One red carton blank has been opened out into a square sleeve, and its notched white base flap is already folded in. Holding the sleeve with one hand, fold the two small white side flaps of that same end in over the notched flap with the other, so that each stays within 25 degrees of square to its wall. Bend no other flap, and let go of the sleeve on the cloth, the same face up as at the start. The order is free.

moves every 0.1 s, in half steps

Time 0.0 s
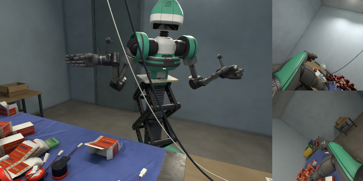C515 R417515456426504433433502575096t515488623i521606624m504606625r487607622l472604602e467564536 L613527452423514438445535576096t515512623i521394624m504394625r487393622l472396602e627565576

Lt500499500i500497499m500501500r500501500l500501500
Lt502488502i501492497m500515501r500510502l500510505
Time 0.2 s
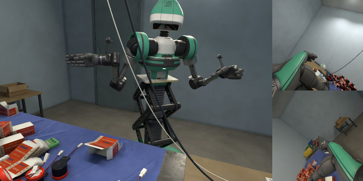C515 R417515456426505433433501575096t515488623i521606624m504606625r487607622l472604602e467564536 L613527452423514438445535576096t515511623i521393624m504395625r487394622l472397603e627565576

Lt504478503i502493497m500517501r499517503l497514506
Lt504477502i502493497m499513502r497517502l496515506
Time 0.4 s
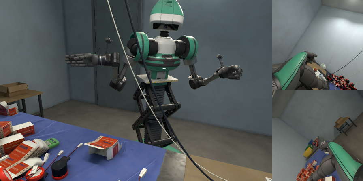C515 R417515456426505433433501575096t515488623i521606624m504606625r487607622l472604602e467564536 L613527452423514438445535576083t518496626i522389622m504408626r487406624l470407608e627565576

Lt503480500i501493497m499516499r497517501l497515504
Li501493497m500516498r499517500l498515503
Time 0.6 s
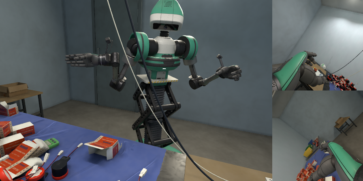C515 R417515456426505433433501575096t515488623i521606624m504606625r487607622l472604602e467564536 L613527452423514438445535576069t519484626i523385620m503417626r484416624l468416610e627565576

Lt501494499i501494496m501516497r501516499l500515502
Lt500498499i501494496m501515496r502516497l502514501
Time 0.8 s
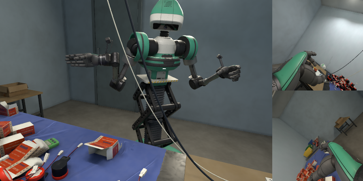C515 R417515456426505433433501575096t515488623i521606624m504606625r487607622l472604602e467564536 L613527452423514438445535576062t520481625i524381618m504427624r485427624l468426611e627565576

Li501490494m501515495r502516496l504514499
Li501487492m501514494r502515495l505513498
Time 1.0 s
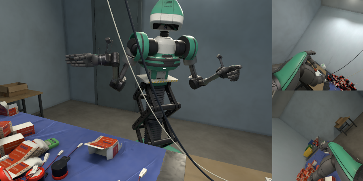C515 R417515456426505433433501575096t515488623i521606624m504606625r487607622l472604602e467564536 L613527452423514438445535576060t520481625i524374614m505437621r487438621l471435611e627565576

Lm501514493r502514494l505513497
Li500495496m500513492r502514493l505512496
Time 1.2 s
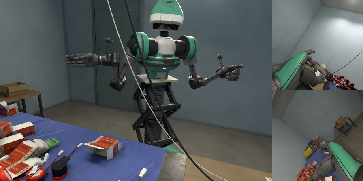C515 R417515456426505433433501575096t515488623i521606624m504606625r487607622l472604602e467564536 L613527452423514438445535576058t520481624i525368609m505446616r488447617l474444609e627565576

Lm500512491r502513492l505512495
Lm500511490r501512492l504512495
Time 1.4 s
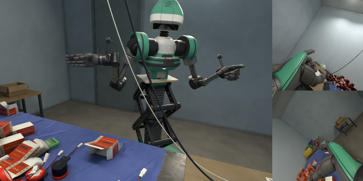C515 R417515456426505433433501575096t515488623i521606624m504606625r487607622l472604602e467564536 L613527452423514438445535576056t520481624i525367608m505452612r489453613l476449607e627565576

R503498493505496507500 L497504500500500497500m500510490r501512491l504511494
R508496483512492517500 L493512499498500493500m500510490r501511490l504511493
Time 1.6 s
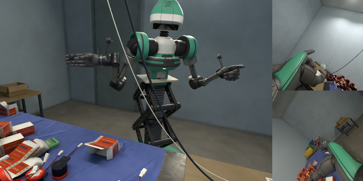C515 R418515455427504432432498573096t515488623i521606624m504606625r487607622l472604602e467564536 L613527452423515438446536576052t520481624i525367608m505460604r490463606l479459602e627565576

R517492470522486530500 L486520499497500487500m500509489r500510490l504510492
R525490459530478542500e456468542 L481528498495500483500m500508489r502509489l504509492
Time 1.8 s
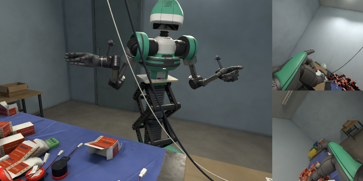C515 R419514453429502430430488570096t515488623i521606624m504606625r487607622l472604602e464562539 L612529452424517438447539575050t520481624i525367608m505465599r490468601l480464598e627565577

R535490451534474550500e447458547 L477534497494500479500m500507488r502508489l504507492
R542494451535472552500e446452544 L477536497494500479500m501505489r502507489l504504494
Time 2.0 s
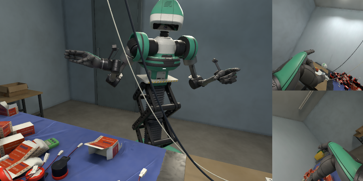C515 R424513446438498422428461558096t515488623i521606624m504606625r487607622l472604602e459558544 L609534451425522437451546574047t520481625i525367608m505471589r492474592l481470592e627565578

R548496454535472552500e449448538 L477536497495500478500m501503491r501504491l504502495
R552498455535474552500e449446531 L477536497495500478500m500500493r500502493l503501496
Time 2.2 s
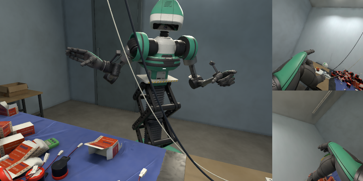C515 R429513441446498416432442545096t515488623i521606624m504606625r487607622l472604602e453553548 L606538451428527437455551573046t520481624i525367608m506472583r492477587l482472589e627565579

R555502452535474552500e450446521 L477536497494502479500m500499495r500501494l503501496
R556508450537472553500e452444515 L477536497494502479500m500498495r500500494l503500496
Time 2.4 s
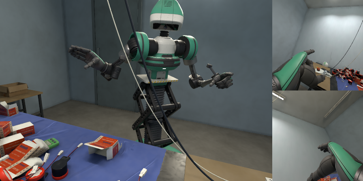C515 R434513437452500412439429534096t515488623i521606624m504606625r487607622l472604602e448547550 L605541451429530436458555572046t520481624i525367608m505472580r492477585l482473587e627565579

R557516451537472553500e454442509 L480536496494500479500m500498496r499500495l503500496
R560520454535474552500e455442502 L478536498495500478500m500498496r499499495l502500496
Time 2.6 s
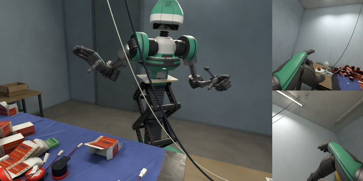C515 R440514431460503408451414518096t515488623i521606624m504606625r487607622l472604602e443541551 L602545450431533436462559571047t520481624i525367608m506470577r493477581l483473584e627565580

R561526457535474552500e470458502 L478536498495500478500m500498496r499499495l502500496
R561532457535472552500e485476503 L477538497494500479500m500498496r500499495l502500496
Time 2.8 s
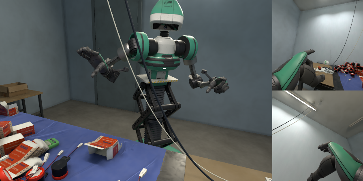C515 R448518426470511405472404498096t515488623i521606624m504606625r487607622l472604602e440537550 L600550450435539435469565570048t520481624i525367608m506469574r492476577l482474581e627565580

R558536460535472552500e498494506 L478536495492500478500m500498496r500498496l503499496
R559542462535474552500e500500503 L478536495495500478500m500497496r500498496l503499496
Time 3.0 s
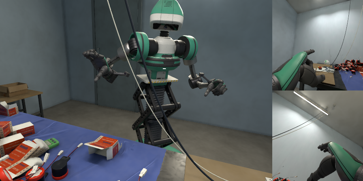C515 R455523421476518405491402484096t515488623i521606624m504606625r487607622l472604602e439536551 L597554450438542434474569568048t520481624i525367608m506467571r492475575l482473578e626565580

R558546467535474552500e500500500 L477536497495500478500m500497496r499498496l502499496
R555550470537474553500e492492494 L478536498494500479500m500497497r499498496l502499495
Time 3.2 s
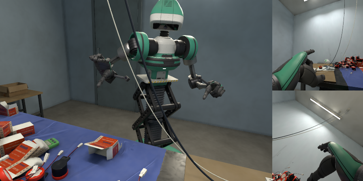C515 R461529418481527405511405471096t515488623i521606624m504606625r487607622l472604602e439536550 L595558449441545433479572566050t520481624i525367608m506465569r492473572l482473576e625566580

R551556475537474553500e487488487 L478538498494502479500m500497497r499498496l502499495
R548560479537472550500e478474477 L478538495493502477500m500497497r499498496l502499495
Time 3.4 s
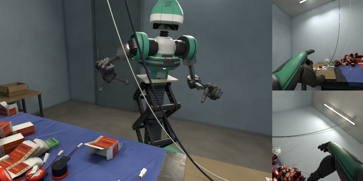C515 R465534416483534407527411463096t515488623i521606624m504606625r487607622l472604602e438535549 L594561449444547432484574565050t520481624i525367608m506464567r492472570l482472573e623566580

R545562482537472550500e459444465 L478536495493500477500m500497497r499497496l502499495
R540564486538474551500e448416450 L478538495495500478500m500497498r499497497l501499495
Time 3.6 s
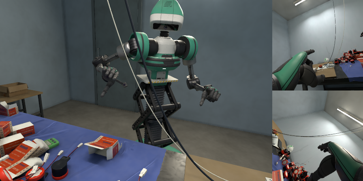C515 R471542414485545412551427454096t515488623i521606624m504606625r487607622l472604602e434529546 L591566448449551431492577563052t520481624i525367608m506461565r491470566l482472570e621567579

R532560492534476548500e454410442 L481534498495500481500r499497497l501499496
R524550496527480537500e466422450 L485526496495500483500r499497497l501499496
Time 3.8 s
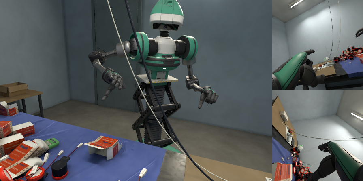C515 R474549413485553416565442451096t515488623i521606624m504606625r487607622l472604602e429520540 L589569448452553430497579561052t520481624i525367608m506460564r491468564l481471567e619568579

R517546498523484532500e480454464 L487524497496500486500r499497497l501498496
R516542500522486530500e491478470 L488522498496500486500r500497497l501498496
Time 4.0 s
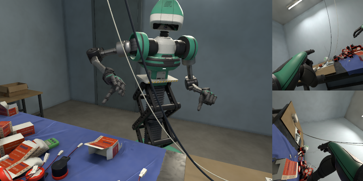C515 R475552413484556419572450451096t515488623i521606624m504606625r487607622l472604602e427515536 L588571448454554429500580561052t520481624i525367608m506460564r491467562l481470565e617569579

R512538502520486529500e496490476 L488520498497500487500r500497497l501498496
R507534503519486528500e496490479 L488518498497500487500r499497498l501498496
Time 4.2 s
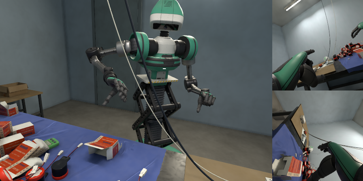C515 R477557414481561423580464452096t515488623i521606624m504606625r487607622l472604602e426514533 L587574447458556428505580559052t520481624i525367608m506460564r491464560l481469562e616569579

R506536505520486526500e499494476 L488520498496500489500l500498496
R507542503522484530500e498492468 L487524500497500487500l500498497
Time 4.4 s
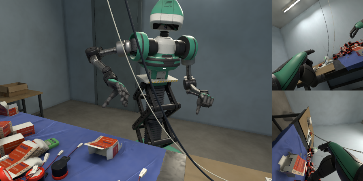C515 R477561414479564426585475454096t515488623i521606624m504606625r487607622l472604602e426513531 L586576447460556428508581558052t520481624i525367608m506460564r490463559l480468560e614569579

R509552505528480538500e497486456 L484528497495500483500r500499500l500498497
R510564500528480538500e499492448 L481534495495500481500l500497497
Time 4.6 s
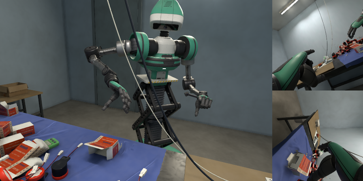C515 R478567415474568431591493459096t515488623i521606624m504606625r487607622l472604602e426512527 L584580447463557427514581557052t520481624i525367608m506460564r490462559l480466558e612570578

R514564483517486524500e506516448 L483530496494500482500l500497497
R514556470e511532455 L487524497497500485500l500497497e493502497
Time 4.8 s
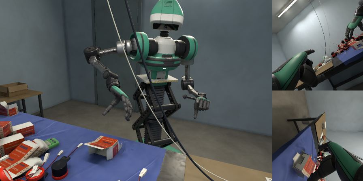C515 R479574412472569433593501462096t515488623i521606624m504606625r487607622l472604602e426513521 L582583446467558426519581555052t520481624i525367608m506460564r490462559l479464556e609570578

R510540472e511528468 L491518498498500490500e505500497
R505524484e508516481 L496510499498500493500e510498498
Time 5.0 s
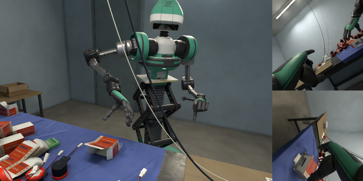C515 R480578409472569433593501462096t515488623i521606624m504606625r487607622l472604602e428516517 L581584446469559425521581555052t520481624i525367608m506460564r490462559l479463555e609570578

R502510494 Ll500499499
hold
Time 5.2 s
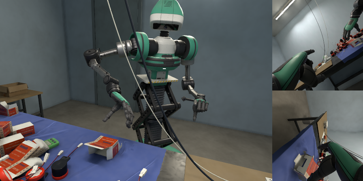C515 R480579409473569433593500462096t515488623i521606624m504606625r487607622l472604602e428517516 L581585446470559425522581554052t520481624i525367608m506460564r490462559l479462555e610570578

hold
hold
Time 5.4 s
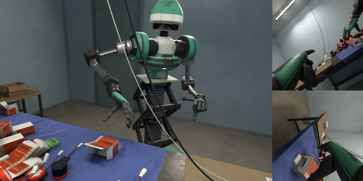C515 R480579409473569433593500462096t515488623i521606624m504606625r487607622l472604602e428517516 L581585446470559425522581554052t520481624i525367608m506460564r490462559l479462554e610570578

R493514492
R488530483500502500500
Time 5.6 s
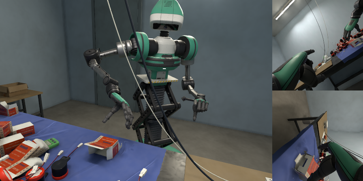C515 R479581408473569433593500462096t515488623i521606624m504606625r487607622l472604602e428517515 L581584446470559425522581554052t520481624i525367608m506460564r490462559l479462554e610570578

R485540475
R481544469500502500500
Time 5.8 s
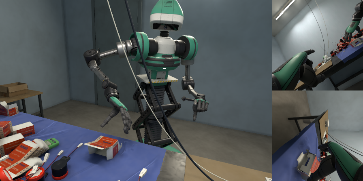C515 R478584406472569434592500462096t515488623i521606624m504606625r487607622l472604602e429518513 L581584446470559425522581554052t520481624i525367608m506460564r490462559l479462554e610570578

R481546466
R483544463
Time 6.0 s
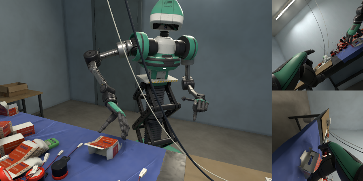C515 R476590402472569434592501461096t515488623i521606624m504606625r487607622l472604602e430519509 L581584446470559425522581555052t520481624i525367608m506460564r490462559l479462554e610570578

R484538466
R485532470
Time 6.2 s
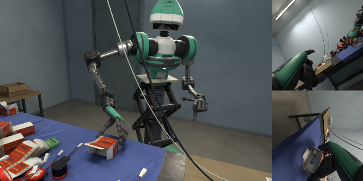C515 R474594398472569434592501461096t515488623i521606624m504606625r487607622l472604602e431519505 L581584446470559425522581555052t520481624i525367608m506460564r490462559l479462554e610570578

R489522478
R494512488
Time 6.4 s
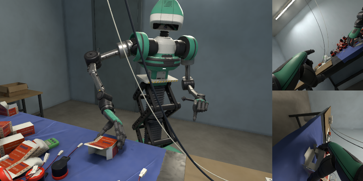C515 R473596396472569434592500461096t515488623i521606624m504606625r487607622l472604602e433520502 L581585446470559425522581555052t520481624i525367608m506460564r490462559l479462554e610570578

R498506496
R498502499
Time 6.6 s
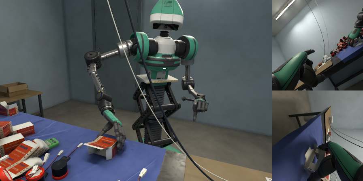C515 R473597396472569434592500461096t515488623i521606624m504606625r487607622l472604602e433520502 L581584446470559425522581554052t520481624i525367608m506460564r490462559l479462554e610570578

hold
hold
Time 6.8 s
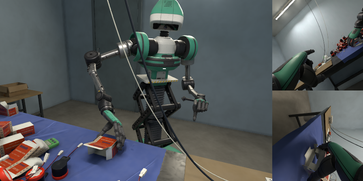C515 R473597395472569434592500461096t515488623i521606624m504606625r487607622l472604602e433520502 L581584446470559425522581554052t520481624i525367608m506460564r490462559l479462554e610570578

hold
Rt500502501i500498501m500497500r500497500l500498501
Rt500508501i500492501m500492500r500492500l500494503
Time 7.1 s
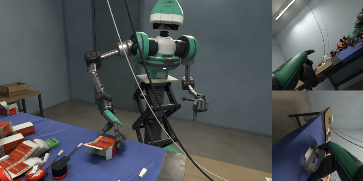C515 R473597395472569434592500461096t515488623i521605624m504606625r488606622l472604603e433520502 L581585446470559425522581554052t520481624i525367608m506460564r490462559l479462554e610570578

Rt500511501i500489501m500488500r500488500l500492504
Rt500512500i500489500m500488500r500488500
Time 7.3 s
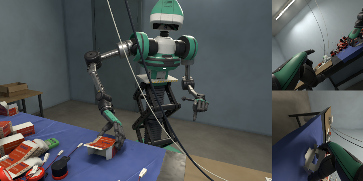C515 R473597395472569434592500461087t515496624i521597626m504599625r488599622l472599605e433520502 L581584446470559425522581554052t520481624i525367608m506460564r490462559l479462554e610570578

Rt500505501i500499500m500499500r500495500l500496502
Rt500508501i500498501m500501500r500498500l500497502
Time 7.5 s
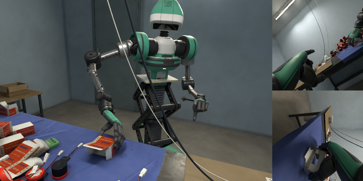C515 R473597396472569434592500461082t515498624i521595625m504595625r488594622l472596607e433520502 L581584446470559425522581554052t520481624i525367608m506460564r490462559l479462554e610570578

Rt500510501i500497501
Ri500495501m500498500r500499500l501497501
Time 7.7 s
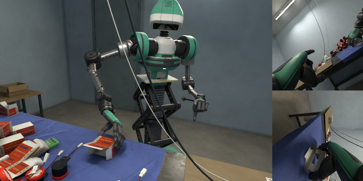C515 R473597396472569434592500461081t516500625i521596626m504596625r487595621l472593608e433520502 L581584446470559425522581554052t520481624i525367608m506460564r490462559l479462554e610570578

Ri500494500r500498500
Rt499508501
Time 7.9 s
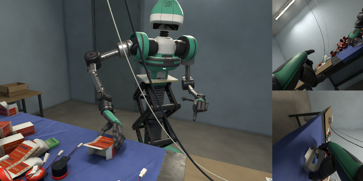C515 R473597396472569434592500461081t516500624i521595626m504596625r487595621l473590609e433520502 L581584446470559425522581554052t520481624i525367608m506460564r490462559l479462554e610570578

hold
Ri500495501
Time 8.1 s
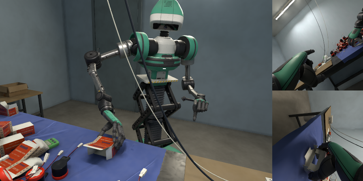C515 R473597396472569434592500461081t515500625i521595625m504596625r487595621l473590609e433520502 L581584446470559425522581554052t520481624i525367608m506460564r490462559l479462554e610570578

R502498501
R506486502 L495500496
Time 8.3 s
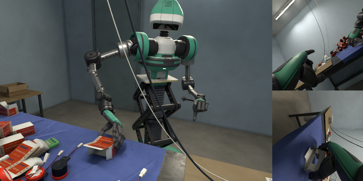C515 R473597396472569434592500461081t515500625i521595626m504596625r487595621l473590609e433520502 L581584446470559425522581554052t520481624i525367608m506460564r490462559l479462554e610570578

R512472504 L491500492e509500492
R525454507 L485498490e513498487
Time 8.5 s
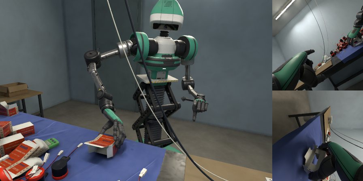C515 R474594396472569434592500461081t515500625i521595626m504596625r487595621l473590609e432519502 L580584445469559425522581554052t520481624i525367608m506460564r490462559l479462554e610570577

R541444513 L483500486e511498483
R563436517 L480500484
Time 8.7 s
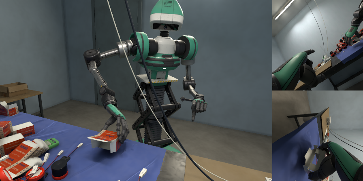C515 R478588397472569434592500461081t515500625i521595626m504596625r487595621l473590609e432518503 L579584444470559425522581554052t520481624i525367608m506460564r490462559l479462554e611570575

R579438523 L480500484
R590442526 L479498485
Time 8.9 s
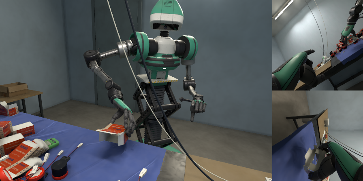C515 R486582399472569434592500461081t515500625i521595626m504596625r487595621l473590609e432519504 L576585442469559425522581554052t520481624i525367608m506460564r490462559l479462554e611570573

R593450529 L480500484
R595456528 L477500484
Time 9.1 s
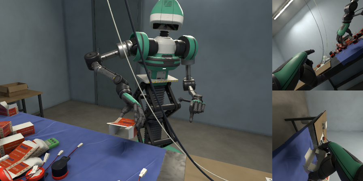C515 R496577402472570434592501461081t515500625i521595626m504596625r487595621l473590609e433522504 L574585440470559425522581554052t520481624i525367608m506460564r490462559l479462554e610570571

R597458527498498499500 L479500485
R598462528 L480500484
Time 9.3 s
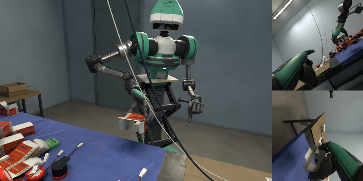C515 R506573405472569434592500461081t515500625i521595626m504596625r487595621l473590609e435526501 L572585439470559425522581554052t520481624i525367608m506460564r490462559l479462554e608570570

R599464531 L480498484
R601466530 L480498484
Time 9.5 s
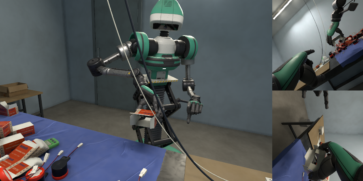C515 R516569408472569433592500462081t515500625i521595626m504596625r487595621l473590609e440531499 L570585437470559425522581554052t520481624i525367608m506460564r490462559l479462554e607570568

R600470529 L480498484
R590474526 L481500485
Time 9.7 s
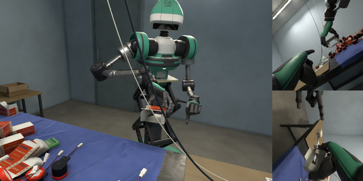C515 R527566411472569433592500462081t515500625i521595626m504596625r487595621l473591609e446538495 L567584435469559425522581554052t520481624i525367608m506460564r490462559l479462554e606570566

R572478522 L485502490
R551484516 L488500493
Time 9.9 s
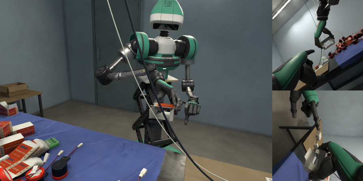C515 R535564413472569434592500462081t515500625i521595626m504596625r487595621l473591609e452543492 L566585434469559425522581554052t520481624i525367608m506460564r490462559l479462554e605570564

R535490510 L494498495
R516496505 L497498497
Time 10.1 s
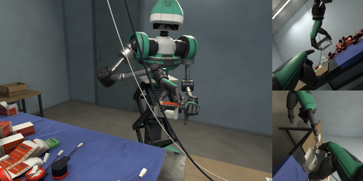C515 R538563414472569433592500462081t515500625i521595626m504596625r487595621l473591609e456545491 L565585434469559425522581554052t520481624i525367608m506460564r490462559l479462554e604570564

R506498502
hold
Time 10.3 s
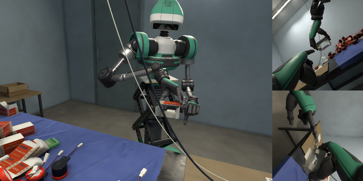C515 R539562415473569433593500462081t515500625i521595626m504596625r487595621l473591609e456545491 L565584433470559425522581554052t520481624i525367608m506460564r490462559l479462554e604570563

hold
hold
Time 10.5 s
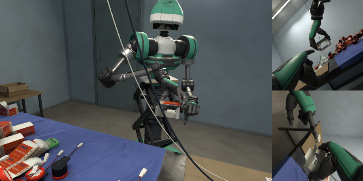C515 R539562415473569433593500462081t515500625i521595626m504596625r487595621l473591609e456545491 L565584433470559425522581554052t520481624i525367608m506460564r490462559l479462554e604570563

Le515500497
Le525498494
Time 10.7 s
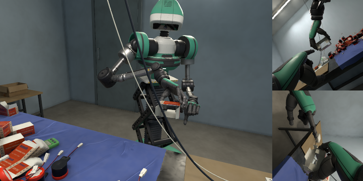C515 R539562415473569433593500462081t515500625i521595626m504596625r487595621l473591609e456546491 L565584433469559425522581554052t520481624i525367608m506460564r490462559l479462554e605570563

L500500500e528496491
L492494488500498497500e533492478
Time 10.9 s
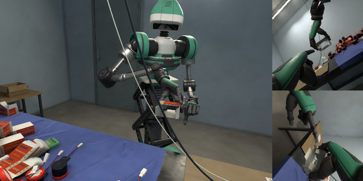C515 R539562415473569433593500462081t515500625i521595626m504596625r487595621l473591609e456546491 L565584433470559425522581554052t520481624i525367608m506460564r490462559l479462554e608570563

L482490475499496492500
L477492468499496492500
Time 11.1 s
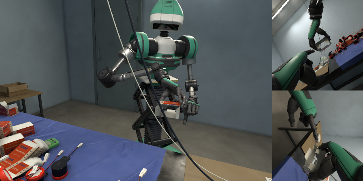C515 R539562415473569433593500462081t515500625i521595626m504596625r487595621l473591609e456546491 L563583431472559424523580555052t520481624i525367608m506460564r490462559l479462554e612569559

L475498470501498496500
L471500479
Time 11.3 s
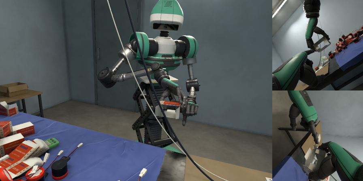C515 R539562415473569433593500462081t515500625i521595626m504596625r487595621l473591609e456546491 L561583427474560424524580555052t520481624i525367608m506460564r490462559l479462554e612568555

L466500491
L465500492
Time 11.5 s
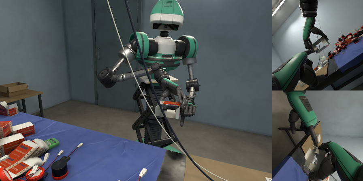C515 R539562415473569433593500462081t515500625i521595626m504596625r487595621l473591609e456546491 L557583426474560425524580555052t520481624i524367608m506460564r490462559l479462554e611568552

L470500486
L480500486
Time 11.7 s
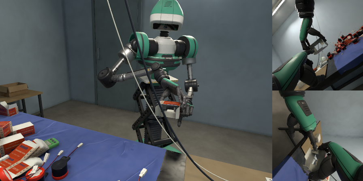C515 R539562415473569433593500462081t515500625i521595626m504596625r487595621l473591609e456546491 L555583425474560424524580555052t520481624i524367608m506460564r490462559l479462554e607568551

L488500493
L496500512
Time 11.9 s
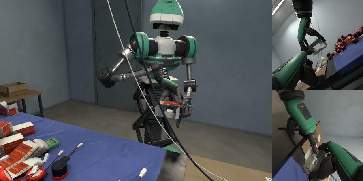C515 R539562415473569433593500462081t515500625i521595626m504596625r487595621l473591609e456546491 L553584424474560425525580555052t520481624i524367608m506460564r490462559l479462554e605568550

L499500533
L490502556
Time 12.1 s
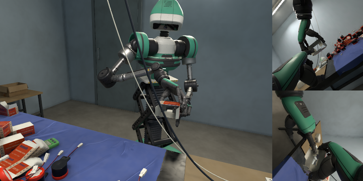C515 R539562415473569433593500462081t515500625i521595626m504596625r487595621l473591609e456546491 L553584427474560424524580555052t520481624i524367608m506460564r490462559l479462554e608568552

L475500570
L454500563e515504530
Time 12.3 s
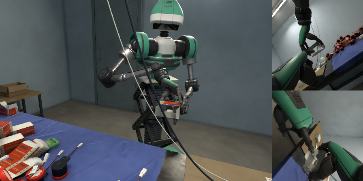C515 R540562415473569433593500462081t515500625i521595626m504596625r487595621l473591609e456546491 L550584434474560424524580555052t520481624i524367608m506460564r490462559l479462554e611568557

L440502546e496502512
L439504518e478502495
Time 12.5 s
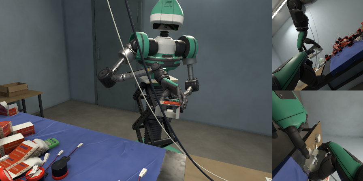C515 R539562415473569433593500462081t515500625i521595626m504596625r487595621l473591609e456546491 L544584439474560424525580555052t520481624i524367608m506460564r490462559l479462554e611569558

L451502494
L472500477
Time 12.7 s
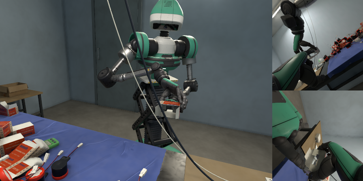C515 R539562415473569433593500462081t515500625i521595626m504596625r487595621l473591609e456546491 L539584439474560424524580555052t520481624i524367608m506460564r490462559l479462554e608569557

L491500470
L511500468
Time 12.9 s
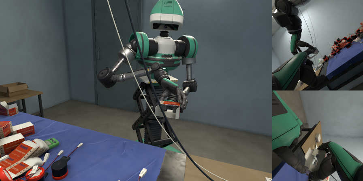C515 R539562415473569433593500462081t515500625i521595626m504596625r487595621l473591609e456546491 L537584436474560424525580555052t520481624i524367608m506460564r490462559l479462554e606569554

L525498469e513492474
Rt500508500r501497501 L523498472e520490472
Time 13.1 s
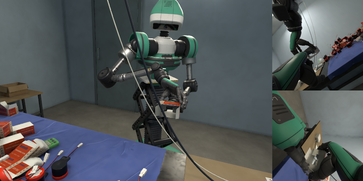C515 R539562415473569433593500462081t515500625i521595626m504596625r487595621l473591609e456546491 L540584433474560424525580555052t520481624i525367608m506460564r490462559l479462554e607568551

L513498472e514488470
L505498478e506492477
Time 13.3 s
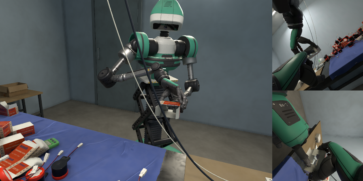C515 R540562415473569433593500462081t515500624i521595626m504596625r488595622l473591609e456546491 L541584430474560424525580555052t520481624i525367608m506460564r490462559l479462554e609567548

Rr500498500 L504500488e502496488
L512500507e511500506
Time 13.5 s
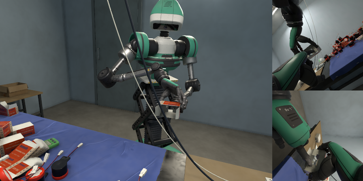C515 R539562415473569433593500462081t515500624i521595626m504596625r488595622l473591609e456546491 L542584428474560424525580555052t520481624i525367608m506460564r490462559l479462554e609566547

L523498526
L537498540
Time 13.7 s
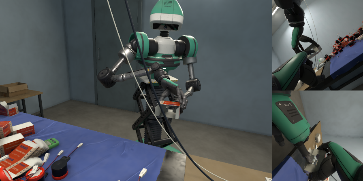C515 R539562415473569433593500462081t515500624i521595626m504596625r488595622l473591609e456545491 L543584429474560424525580555052t520481624i525367608m506460564r490462559l479462554e611566549

L549498545
L552496537
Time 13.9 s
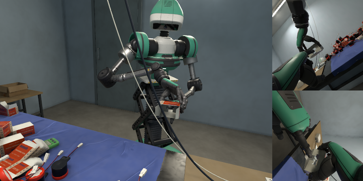C515 R539562415473569433593500462081t515500624i521595626m504596625r488595622l473591609e456545491 L549584435474560424525580555052t520481624i525367608m506460564r490462559l479462554e616567554

L548496526
L531496512
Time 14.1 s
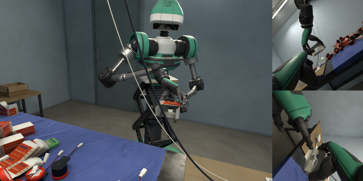C515 R539562415473569433593500462081t515500624i521595626m504596625r488595622l473591609e456545491 L554583438474560424525580555052t520481624i525367608m506460564r490462559l479462554e621566557

L513500506
L502500501
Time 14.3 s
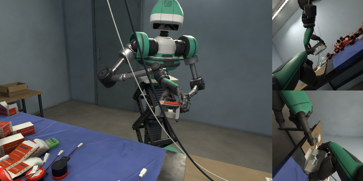C515 R539562415473569433593500462081t515500624i521595626m504596625r488595622l473591609e456545491 L556583439474560424525580555052t520481624i525367608m506460564r490462559l479462554e622566558

hold
R498500499
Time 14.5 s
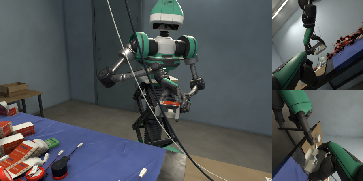C515 R539562415473569433593500462081t515500624i521595626m504596625r488595622l473591609e456545491 L556583439474560424525580555052t520481624i525367608m506460564r490462559l479462554e622566558

R484504495 L506500505
R465508490 L514500514
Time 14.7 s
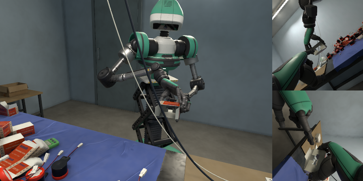C515 R538563414473569433593500462081t515500624i521595626m504596625r488595622l473591609e455545491 L556583439474560424525580555052t520481624i525367608m506460564r490462559l479462554e622566558

R439516484 L525502526
R418522477 L535502533
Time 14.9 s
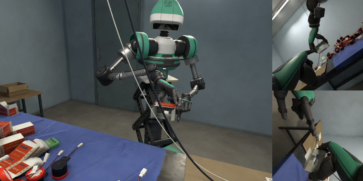C515 R532564413473569433593500462081t515500624i521595626m504596625r488595622l473591609e450542493 L559584441474560424525580555052t520481624i525367608m506460564r490462559l479462554e624566561

R406526473 L539502537
R405528472e442440530 L539502537
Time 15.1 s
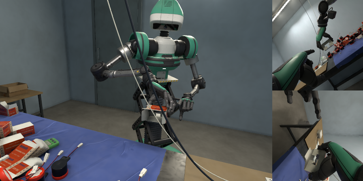C515 R525566411473569433593500462081t515500624i521595626m504596625r488595622l473591609e443535496 L562584444474560424525580555052t520481624i525367608m506460564r490462559l479462554e627565566

R406530473 L535502533
R406532473502502501500 L529502528
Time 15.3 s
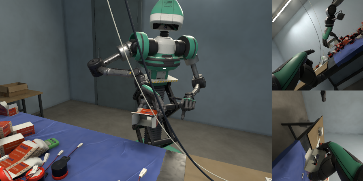C515 R513570407473569433593500462081t515500624i521595626m504596625r488595622l473591609e438529500 L567584449474560424525580555052t520481624i525367608m506460564r490462559l479462554e629565570

R407534471 L522500520
R409538473 L514502514
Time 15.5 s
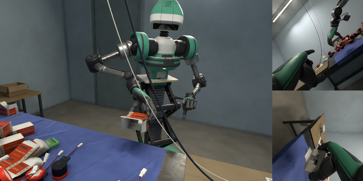C515 R505573405472570434592500462081t515500624i521595626m504596625r488595622l473591609e434523502 L569584451474560424525580555052t520481624i525367608m506460564r490462559l479462554e631564573

R410542474
R410544474 L502500501
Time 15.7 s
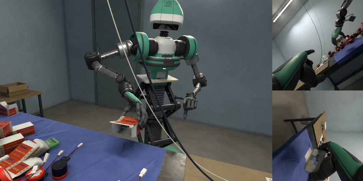C515 R494578402472570434592500462081t515500624i521595626m504596625r488595622l473591609e432520503 L570585452474560424525580555052t520481624i525367608m506460564r490462559l479462554e632563573

R415552475
R419558476
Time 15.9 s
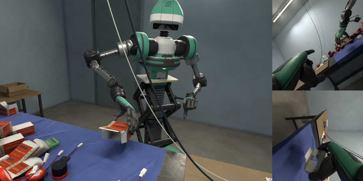C515 R484583399472570434592500461081t515500624i521595626m504596625r488595622l473591609e431517504 L570585452474560424524580555052t520481624i525367608m506460564r490462559l479462554e632563573

R435560481
R452554487500502500500
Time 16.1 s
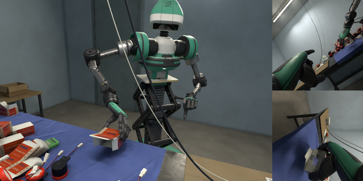C515 R477589397472569434592500461081t515500624i521595626m504596625r488595622l473591609e432517502 L570585452474560424525580555052t520481624i525367608m506460564r490462559l479462554e632563573

R471544492
R485532496
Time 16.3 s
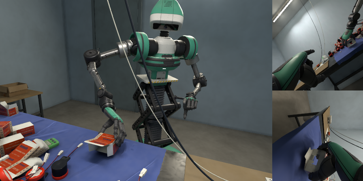C515 R473594396472570434592500461081t515500624i521595626m504596625r488595622l473591609e432518502 L570585452474560424525580555052t520481624i525367608m506460564r490462559l479462554e632563573

R496518499
hold
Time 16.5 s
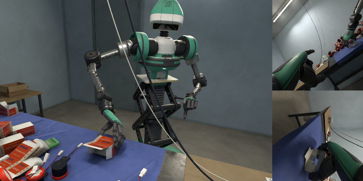C515 R473596396472570434592500461081t515500624i521595626m504596625r488595622l473591609e433520502 L570585452474560424525580555052t520481624i525367608m506460564r490462559l479462554e632563573

hold
hold
Rt500505501i500497500m500499500r500499500
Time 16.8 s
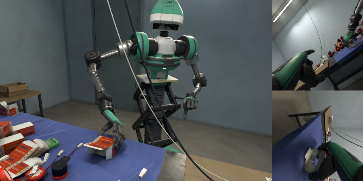C515 R473597396472569434592500461081t515500624i521595626m504596625r488595622l473591609e433520502 L570585452474560424525580555052t520481624i525367608m506460564r490462559l479462554e632563573

R500502500t500501500i500499500m500499500r500499500l500501500
Rt500499500i500501500m500501500r500501500
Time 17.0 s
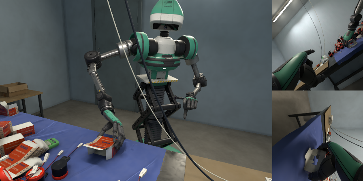C515 R473597396472569434592500461082t515499624i521595625m504596625r488595622l473591609e433520502 L570585452474560424525580555052t520481624i525367608m506460564r490462559l479462554e632563573

Rt500499500i500502500m500502500r500502500l500502499
Rt500498500i500502500m500503500r500503500l500502499
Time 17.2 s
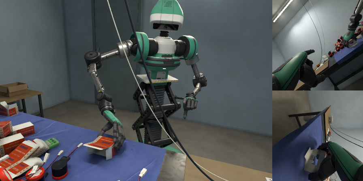C515 R473597396472569434592500461084t515498624i521596625m504597625r488596622l473592608e433520502 L570585452474560424525580555052t520481624i525367608m506460564r490462559l479462554e632563573

R500498503t500498500i500503500m500503500r500503500l500503499
R502492504t500492500i500506500m500507500r500507500l500507497
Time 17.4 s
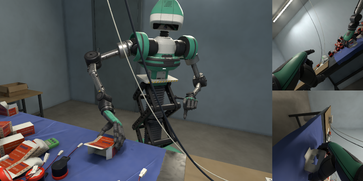C515 R473597396472569434592500460087t515496624i521598625m504599625r488598622l473594607e433520502 L570585452474560424525580555052t520481624i525367608m506460564r490462559l479462554e632563573

R504482511t500491499i500507499m500508500r500507500l499511495
R510462523i500505499r500507500
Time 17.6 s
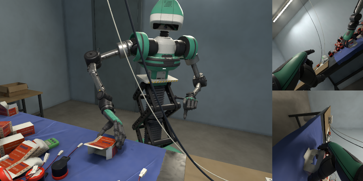C515 R473595397471569434592500460096t515490624i521604625m504604625r488603622l473599605e432519503 L570585452474560424525580555052t520481624i525367608m506460564r490462559l479462554e632563573

R517444537
R521426548
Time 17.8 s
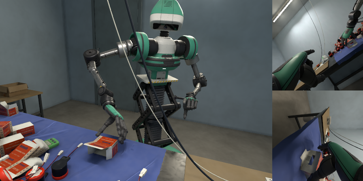C515 R475590400472570434592500461096t515488623i521605625m504606625r488607622l472603603e430517506 L570585452474560424524580555052t520481624i525367608m506460564r490462559l479462554e632563573

R524416553e480488563
R519422549e489512568
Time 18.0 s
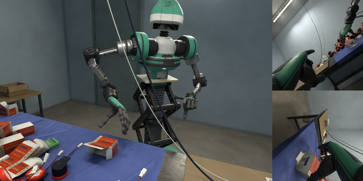C515 R477581406472570434592500461096t515488623i521605624m504606625r488607622l472603603e428515512 L570585452474560424525580555052t520481624i525367608m506460564r490462559l479462554e632563573

R515436538e496526559
R510456526e501524540
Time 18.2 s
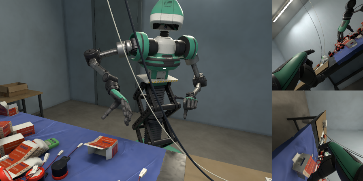C515 R479574410472569434592500461096t515488623i521605624m504606625r488607622l472603603e428517519 L570584452474560424525580555052t520481624i525367608m506460564r490462559l479462554e632563573

R506476515e502516523 L500500500
R503488505e502508510
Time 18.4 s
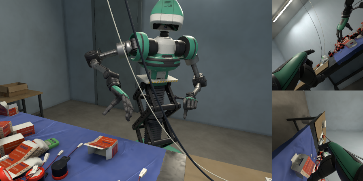C515 R479572412471569434592500461096t515488623i521605624m504606625r488607622l472603603e428519522 L570585452474560424525580555052t520481624i525367608m506460564r490462559l479462554e632563573

Re500502503
hold
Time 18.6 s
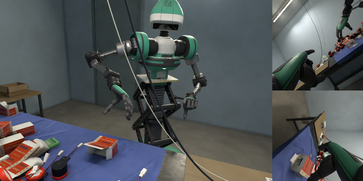C515 R480571412472570434592500460096t515488623i521605624m504606625r488607622l472603603e428520522 L570584452474560424525580555052t520481624i525367608m506460564r490462559l479462554e632563573

hold
hold
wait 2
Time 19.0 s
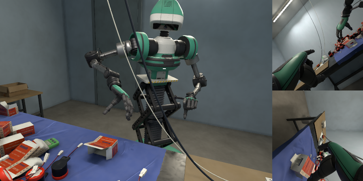C515 R480571412471570434592500460096t515488623i521605624m504606625r488607622l472603603e428520522 L570584452474560424525580555052t520481624i525367608m506460564r490462559l479462554e632563573

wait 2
R500498500
hold
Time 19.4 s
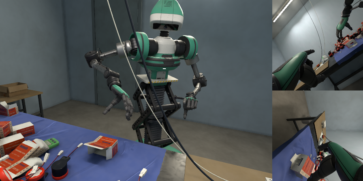C515 R480571412471570434592500460096t515488623i521605624m504606625r488607622l472603603e428520522 L570584452474560424525580555052t520481624i525367608m506460564r490462559l479462554e632563573

hold
hold
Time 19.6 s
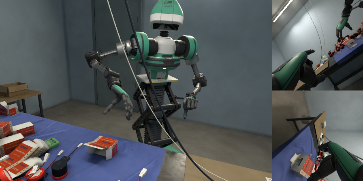C515 R480571412471570434592500460096t515488623i521605624m504606625r488607622l472603603e428520522 L570584452474560424525580555052t520481624i525367608m506460564r490462559l479462554e632563573

hold
hold
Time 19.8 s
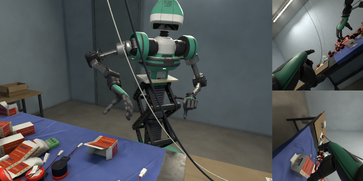C515 R480571412471570434592500460096t515488623i521605624m504606625r488607622l472603603e428520522 L570584452474560424525580555052t520481624i525367608m506460564r490462559l479462554e632563573

done
